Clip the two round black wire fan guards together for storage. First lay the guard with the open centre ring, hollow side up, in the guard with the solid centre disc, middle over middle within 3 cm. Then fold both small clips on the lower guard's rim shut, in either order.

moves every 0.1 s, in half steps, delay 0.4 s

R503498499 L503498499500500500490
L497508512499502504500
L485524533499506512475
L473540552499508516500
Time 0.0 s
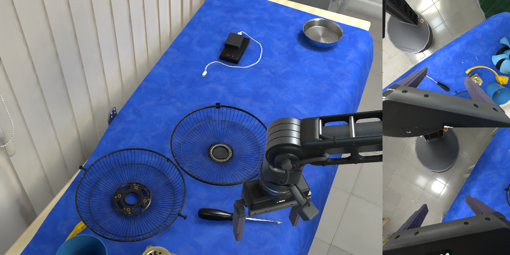C549 R655714469500600500404500473110e721628418 L539711365500600500404500473110e620622352

L467550564498510521462
L462554571497512522500
L463554574499512523465
L460554574498512525500
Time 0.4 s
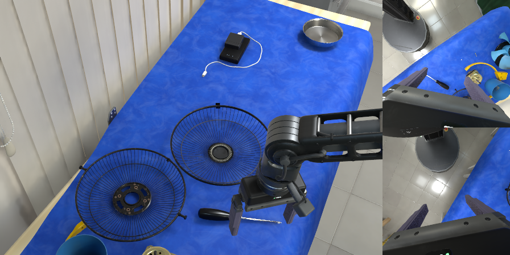C549 R655713469500600500404500473110e721628418 L535716372493600499403493477100e618623352

L460554572498512525468
L461556573499512523500
L460556572499512523480
L460556572499512526500
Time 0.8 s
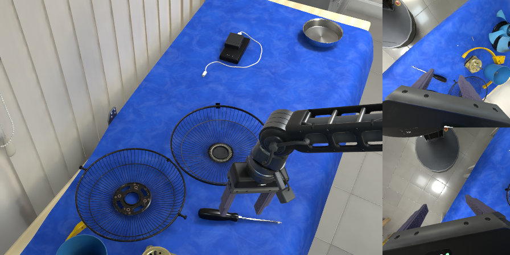C549 R655713469500600500404500473110e721628418 L526729388476597498404476486064e610625355

L458556571499512526500
L457556568498512525500
L454558566498512525500
L458554552500510522500
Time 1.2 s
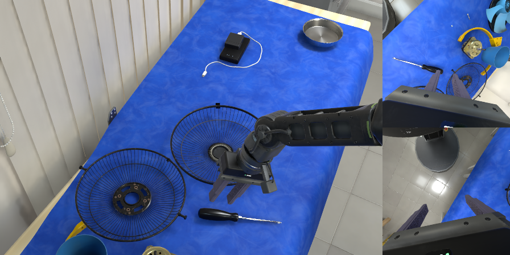C549 R655713469500600500404500473110e721628418 L516742404460592500408460495035e598631360

L465544534501508517500e461540529
L477526516501506513500
L491508503
hold
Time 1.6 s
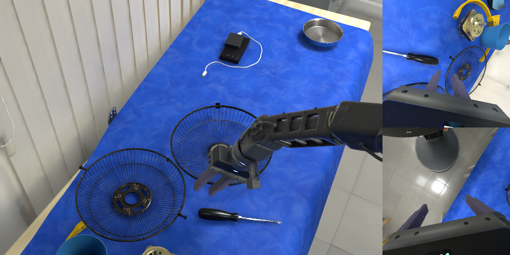C549 R655714469500600500404500473110e721628418 L507756418446584503416446503035e586641370

L499496497499500502500
hold
L501498498
L496506499
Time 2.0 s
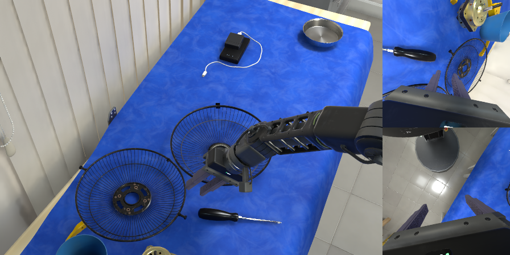C549 R655713469500600500404500473110e721628418 L504760421442581505419442505035e583645372

L487520501
L481528504
L479530503
L479528503
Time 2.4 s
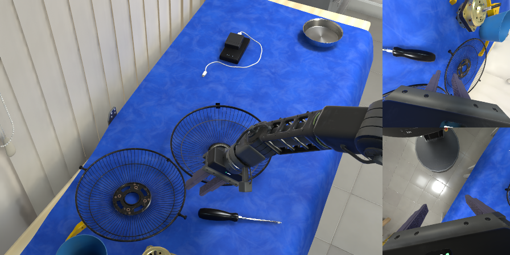C549 R655713469500600500404500473110e721628418 L503760421441581504419441506035e582645372

L480528501
L483522501
L488516499
L496508499
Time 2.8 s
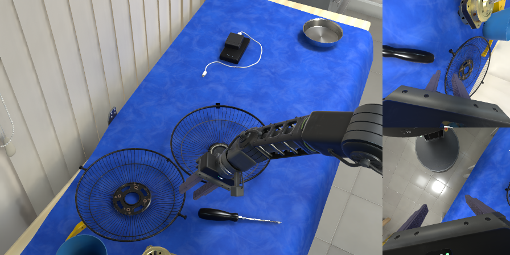C549 R655713469500600500404500473110e721628418 L498768422442581504419442506035e578651375

hold
hold
L503496499502500501466
hold
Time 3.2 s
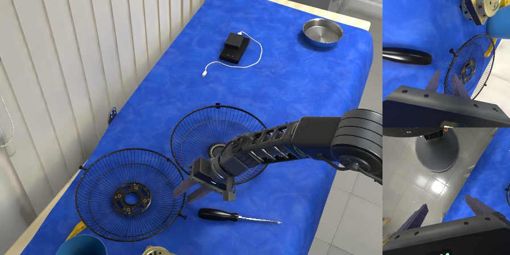C549 R655713469500600500404500473110e721628418 L495772422442581504419441506035e575655377

L501496498500500500500
hold
hold
hold
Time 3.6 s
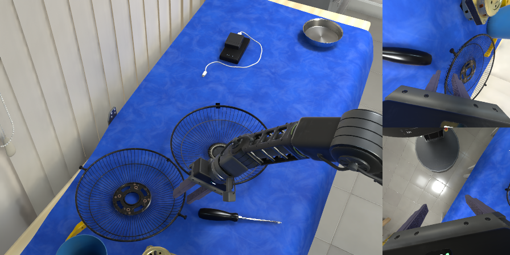C549 R655713469500600500404500473110e721628418 L495772422441581504419441505035e576655377

hold
hold
hold
hold
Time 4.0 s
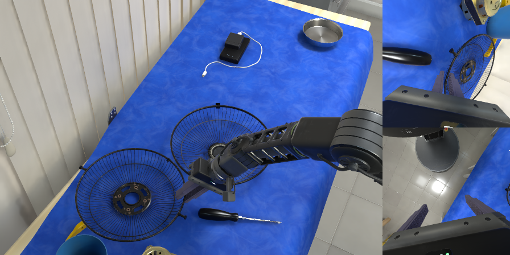C549 R655713469500600500404500473110e721628418 L495772422441581504419441505007e576655377

hold
hold
L503498499
L506498499
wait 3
L499478497
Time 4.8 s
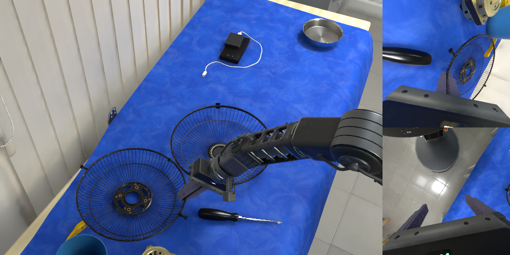C549 R655713469500600500404500473110e721628418 L495772422441581504419441505005e576655377

L499456497
L508426503
L523406513
L546410525501504503500
L564428533499508502500
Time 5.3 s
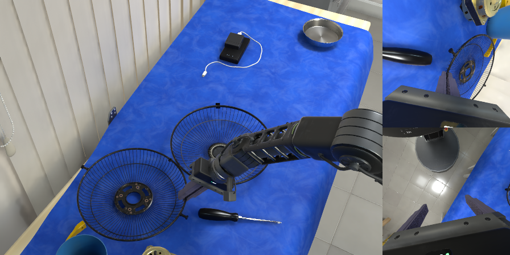C549 R655714469500600500404500473110e721628418 L495769422442581504419442505005e577653375

L578446538499512502500
L584462536499516502500
L585474538501518503500
L587482536502516501500
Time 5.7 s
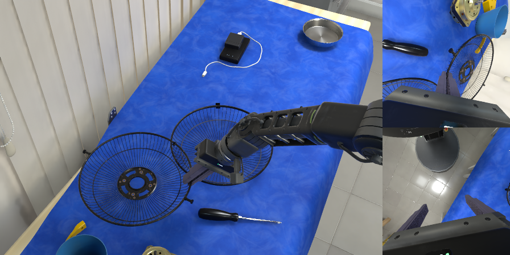C549 R655713469500600500404500473110e721628418 L502751425442581506419442507005e586641371

L587486536500516500500
L585492538500518500500
L585498538500518500500
L585502538500518500500
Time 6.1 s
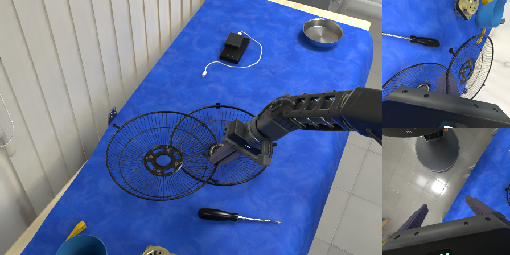C549 R655713469500600500404500473110e721628418 L521744434443581512421441517005e594634369

L583510538500518500500e501502506
L578518535502518501500
L558526524502514501500
L541528518500510500500
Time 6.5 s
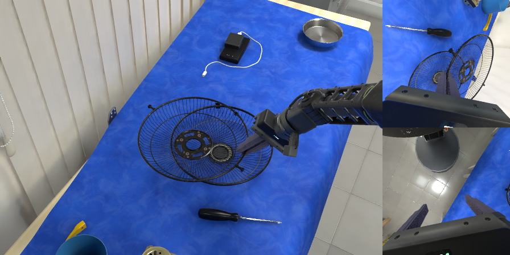C549 R655713469500600500404500473110e721628418 L540744442446582519423442528005e598632369

L522516507500506500500
hold
hold
L501496498
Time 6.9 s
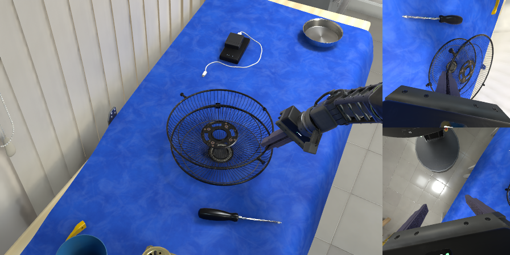C549 R655713469500600500404500473110e721628418 L554749449449582526427443536005e596634373

L500500500
L498518499502498501500
L497536498501498498500
L498544499
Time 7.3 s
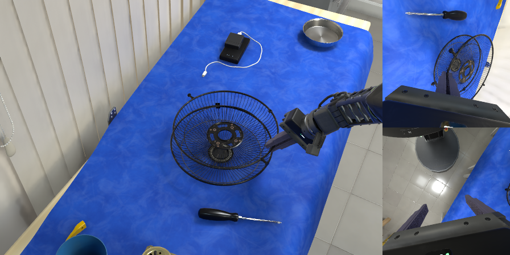C549 R655713469500600500404500473110e721628418 L556751450450582526427443538005e596634373

L500540500500500500500
L501528498500498500500
L501516498500498500510
L502506501500500500508
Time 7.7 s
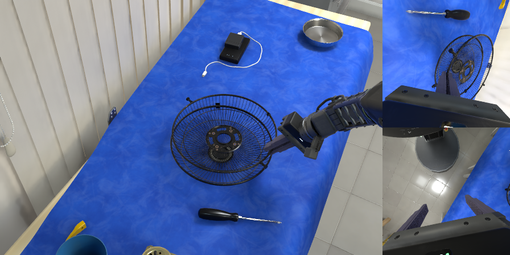C549 R655713469500600500404500473110e721628418 L555757450451583526426444537005e592638376

hold
hold
hold
hold
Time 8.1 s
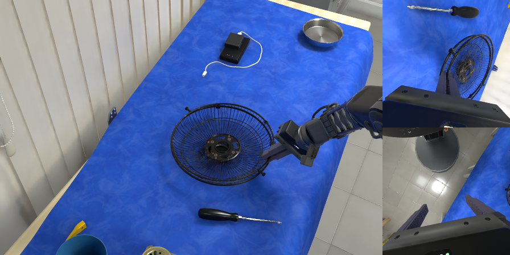C549 R655713469500600500404500473110e721628418 L555763450452584525425446537005e589641379

L502498497502500501505
L505498496
L509498494500500500513
L513496494
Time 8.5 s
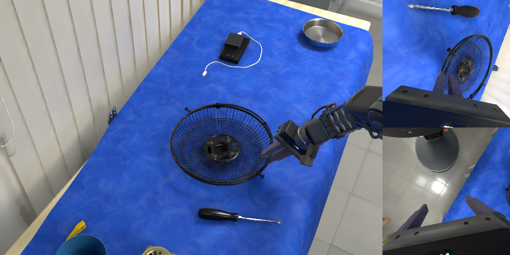C549 R655713469500600500404500473110e721628418 L555763450452584525425445537013e589641379

L513496494
L508496496
hold
hold
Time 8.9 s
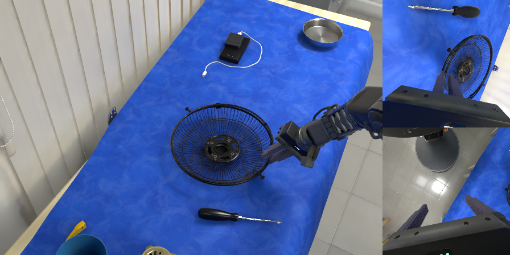C549 R655713469500600500404500473110e721628418 L557763449452584525425445537026e590640379

L510482499499498502500
L517468504501494503512
L525464517502484508500
L527466528501474513521
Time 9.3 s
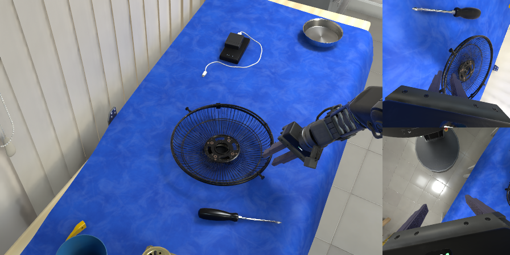C549 R655713469500600500404500473110e721628418 L557763449452584525425445537026e590640378

R503500499 L531474537503470514500
L533484541503470514524
L532496543503470514500
L527504542503470514500
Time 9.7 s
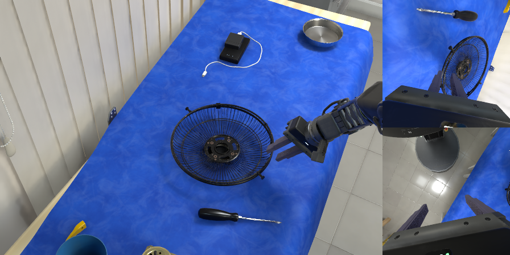C549 R655713469500600500404500473110e721628418 L561757451446581522425442530026e593639382

L519512529503476514500
L512516518502482511500e518532555
L504510508501490506500e517514533
hold
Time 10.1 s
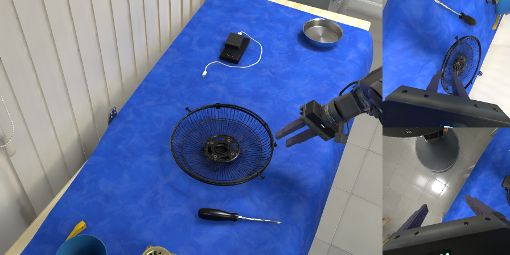C549 R655714469500600500404500473110e721628418 L568755461434575509426434511040e594647398

hold
hold
hold
hold
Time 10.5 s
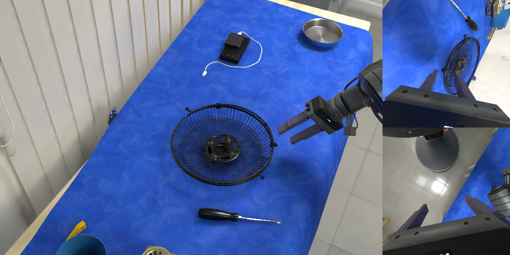C549 R655713469500600500404500473110e721628418 L570757464429571502429429502050e596651405

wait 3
L487514498e503504507
L475528498e504510512
L472532498e498516513
L472530498
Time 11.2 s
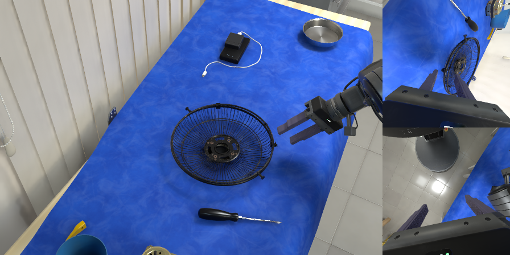C549 R655714469500600500404500473110e721628418 L570757464429571502429429502050e596651405

L477522499
L486514500
L494504498
hold
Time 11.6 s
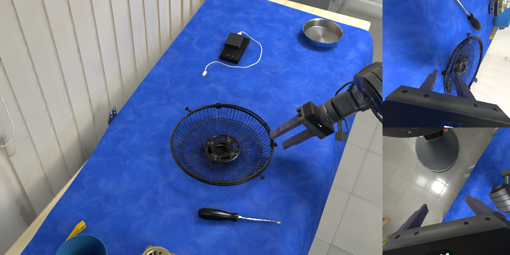C549 R655714469500600500404500473110e721628418 L563764464429571502429429502050e596654408

hold
L503498499500500500464
hold
hold
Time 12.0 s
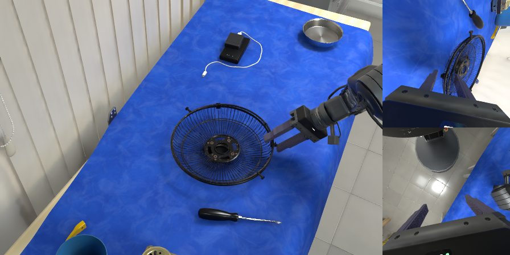C549 R655714469500600500404500473110e721628418 L561766464429571502429429502050e595655408

L501498498
hold
hold
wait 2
L502498497501500498500
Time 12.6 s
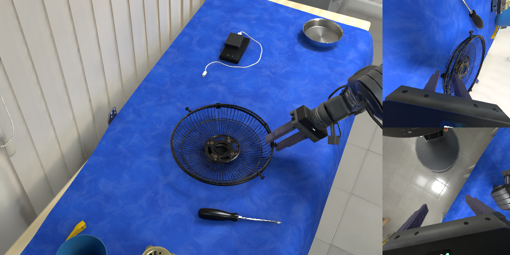C549 R655714469500600500404500473110e721628418 L561766464429571502429429502030e595655408

L502500497500500486500
L501500498499500473500
L500498500499500468500
L500498500500500467500
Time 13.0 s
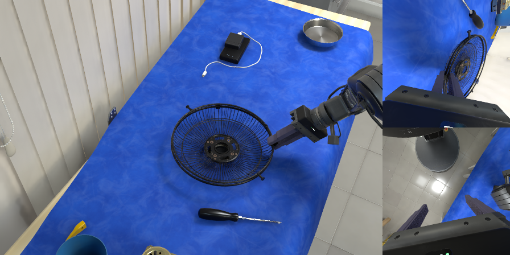C549 R655714469500600500404500473110e721628418 L561766464430571502429430502016e595655408

L501498498499500466500
L501498498499500466496
L502496501500500467500
L503496499500500467500
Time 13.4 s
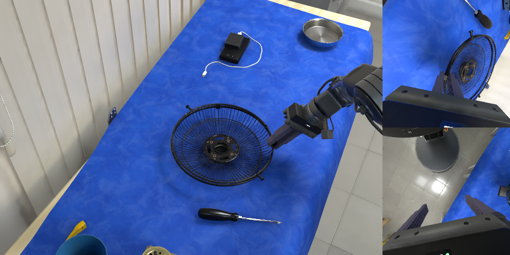C549 R655714469500600500404500473110e721628418 L561766464451587501413451502015e591652400

L501496498500500467500
L501496498499500466500
L500494500499498466500
L501494498499498468507
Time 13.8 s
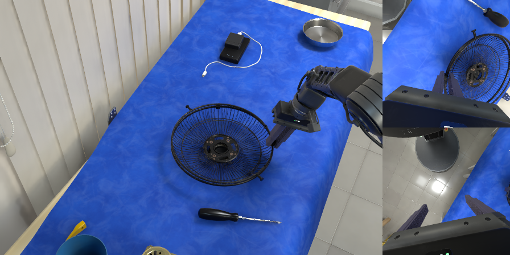C549 R655714469500600500404500473110e721628418 L561766464472596501404472503014e586653394

L501498498501500481500
L501498498
hold
hold
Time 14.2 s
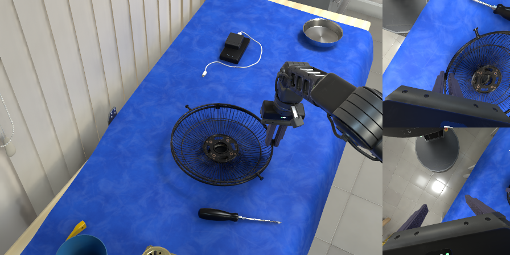C549 R655714469500600500404500473110e721628418 L561765464499600500400499502015e579658391

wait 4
L506498499
hold
hold
hold
L503496499500500500510
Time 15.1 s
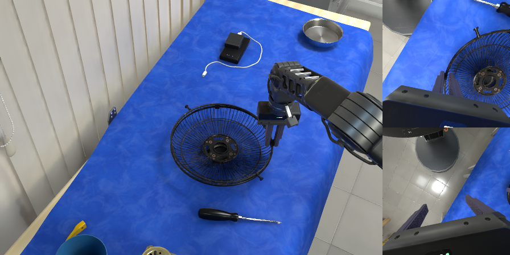C549 R655714469500600500404500473110e721628418 L561765464500600500400500503015e579659391

hold
hold
hold
hold
hold
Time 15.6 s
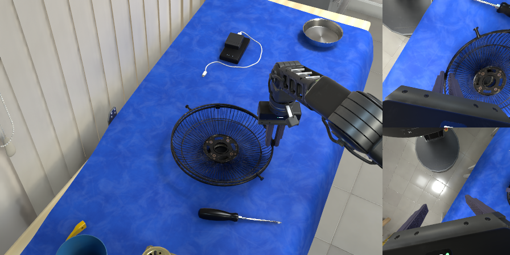C549 R655714469500600500404500473110e721628418 L561765464499600500400499502015e579659391

L500488500500500500508
L498468506
L492454519504494508512
L480452534512484522500e519474501
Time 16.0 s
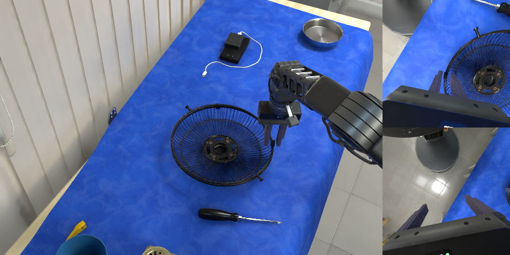C549 R655714469500600500404500473110e721628418 L561765464500600500400500502025e579659391

L469456547516478534509e525474509
L466464554518474538500e529480524
L463474559519474539500e531492537
L462480561518474541500e529502546
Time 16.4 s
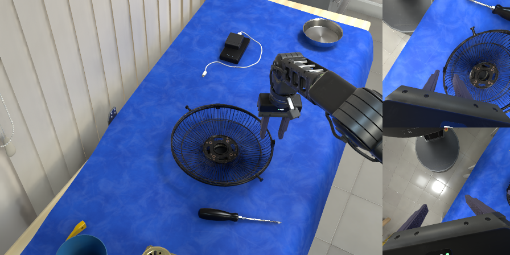C549 R655714469500600500404500473110e721628418 L559757469492600504400492496045e582655391

L460484560517474540500
L459488559518474538500
L459496559519474539500
L458502556518476541500
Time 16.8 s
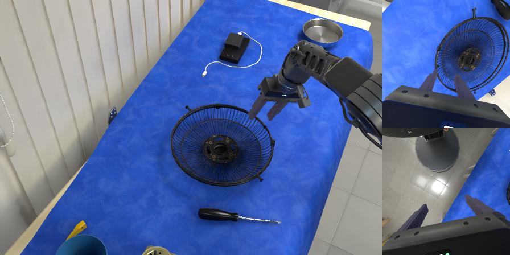C549 R655713469500600500404500473110e721628418 L549751484458590513412463471050e588653398

L456510552518476541500
L456518548518474541500
L463522533518478538500
L473524518513484530500
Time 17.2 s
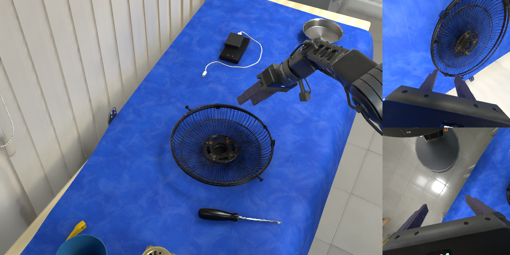C549 R655714469500600500404500473110e721627418 L541751495435575513430447452050e595660412

L482518505508488520500
L493508500
L501500498502500504500
hold
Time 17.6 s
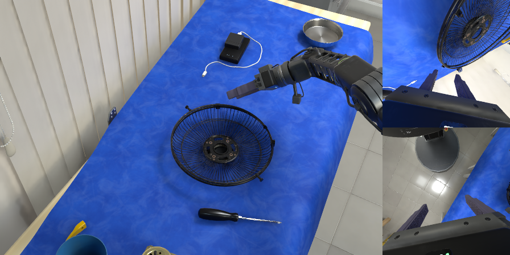C549 R655714469500600500404500473110e721627418 L532755503416554508455439435050e602677425

L501498498
L491506499
L479522498
L469532499
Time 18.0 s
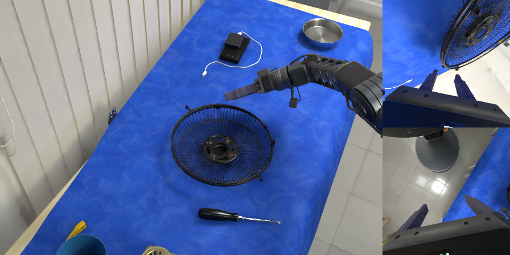C549 R655714469500600500404500473110e721627418 L531757504414550507459438433050e603680427

L464530500500498500500
L468524498
L478514500
L487506498
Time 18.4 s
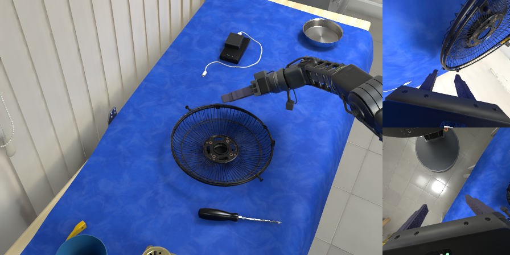C549 R655714469500600500404500473110e721627418 L527761504414550507459438433050e602685427

hold
hold
hold
L503496499500500500471
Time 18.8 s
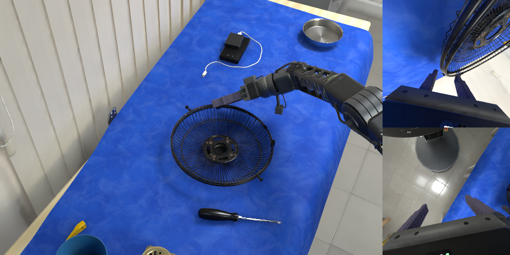C549 R655714469500600500404500473110e721627418 L521765504414550506459438433050e602692428

hold
hold
hold
hold
hold
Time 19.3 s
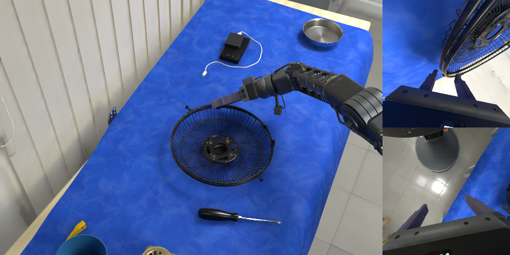C549 R655714469500600500404500473110e721627418 L521765504414550506459438433050e602692428

hold
hold
L501500498507498500496
L501498496517490499500
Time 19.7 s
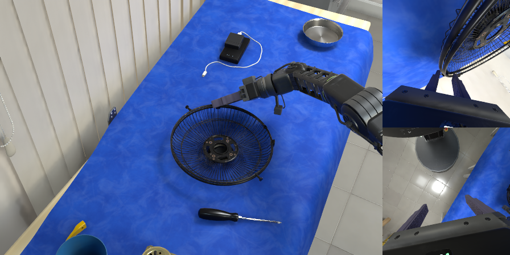C549 R655714469500600500404500473110e721627418 L521765504414550506460438433025e602692428

L501496496526486498500
L501498496528486497500
L501496496528484497500
L501496496528484497494e492502497
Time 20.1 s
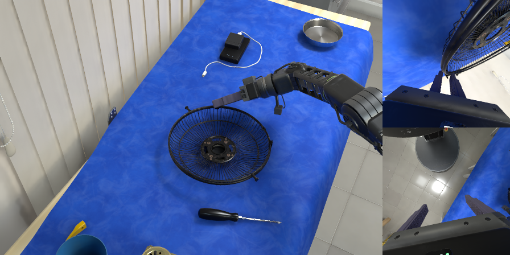C549 R655714469500600500404500473110e721627418 L521765504413550507461441429022e602692428

L501494496528484497497
L501494496528482497497
L501494496530482498500
L502496497530484498500
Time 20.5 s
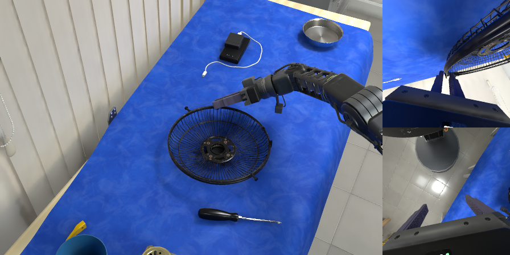C549 R655714469500600500404500473110e721627418 L521765503414550507470459414017e601691427

L503496495530484498500
L503498495531482497500
L501496496526486498500
hold
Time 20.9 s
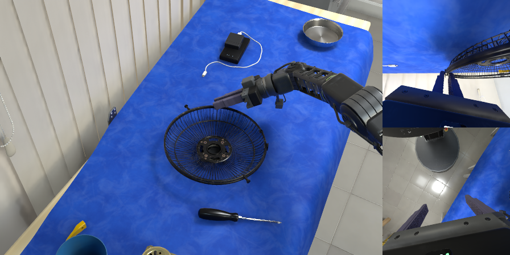C549 R655714469500600500404500473110e721627418 L521764503413550506482480404014e600690427

hold
L503500499500500500500
hold
hold
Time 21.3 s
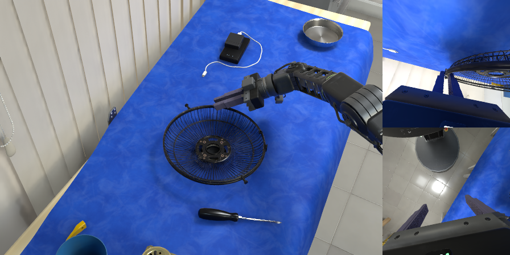C549 R655714469500600500404500473110e721627418 L521763502414550506492500400014e600688426

hold
L501498498500500500510
hold
hold
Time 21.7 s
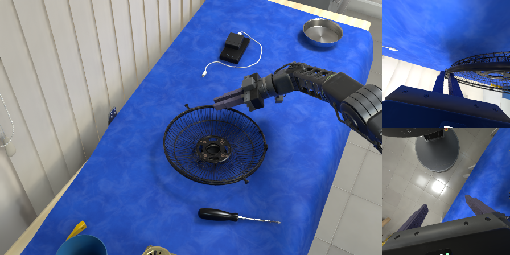C549 R655714469500600500404500473110e721627418 L521764502413550506493499400014e600689426

hold
hold
hold
L502490497502500501517
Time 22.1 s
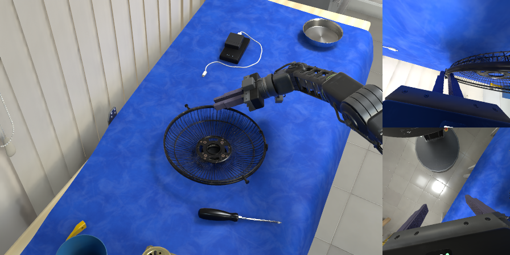C549 R655714469500600500404500473110e721627418 L521764502413550506493499400019e600689426

L504474498
L506454494500500500540
L511434488500500500534
L516420479500500500540e491430475
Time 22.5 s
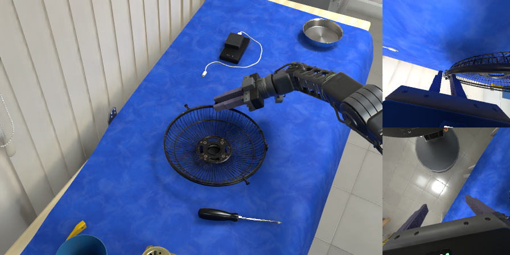C549 R655714469500600500404500473110e721627418 L521763502413550506493500400033e600688426

L523420469500500500540
L526426464500498500540
L528438466498498499533
L524456471
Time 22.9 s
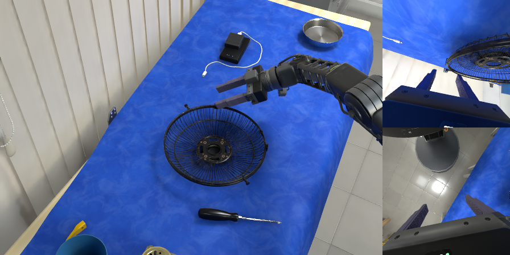C549 R655714469500600500404500473110e721627418 L523750500413549507492500400068e599675422

L514478483
hold
L501498498
hold
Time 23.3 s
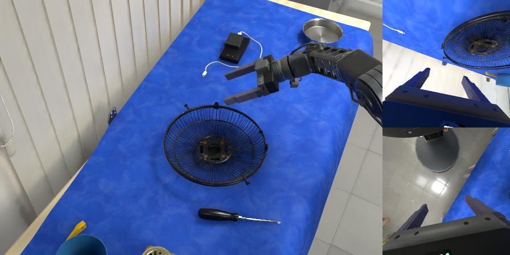C549 R655714469500600500404500473110e721628418 L528737493414550507492500400104e599661415

hold
hold
L501498498
hold
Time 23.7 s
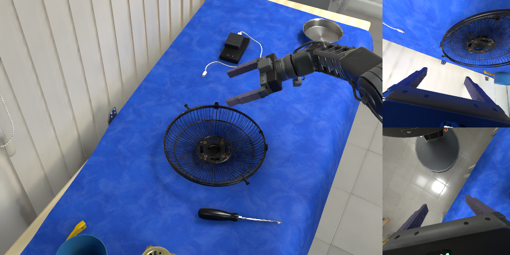C549 R655714469500600500404500473110e721628418 L529736492414550506493499400110e599660415

hold
hold
hold
hold
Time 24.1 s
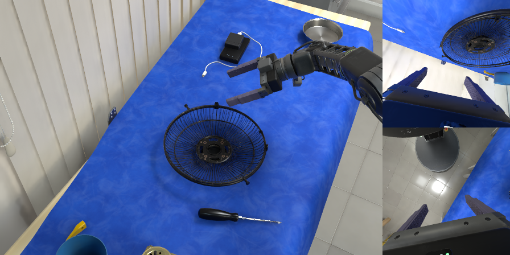C549 R655714469500600500404500473110e721627418 L529736492414550506493499400110e599660415

hold
hold
hold
hold
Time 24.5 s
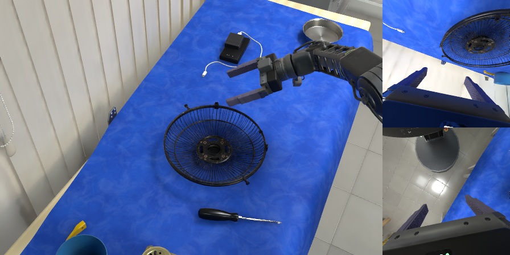C549 R655714469500600500404500473110e721627418 L529736492414550506493499400110e599660415

done
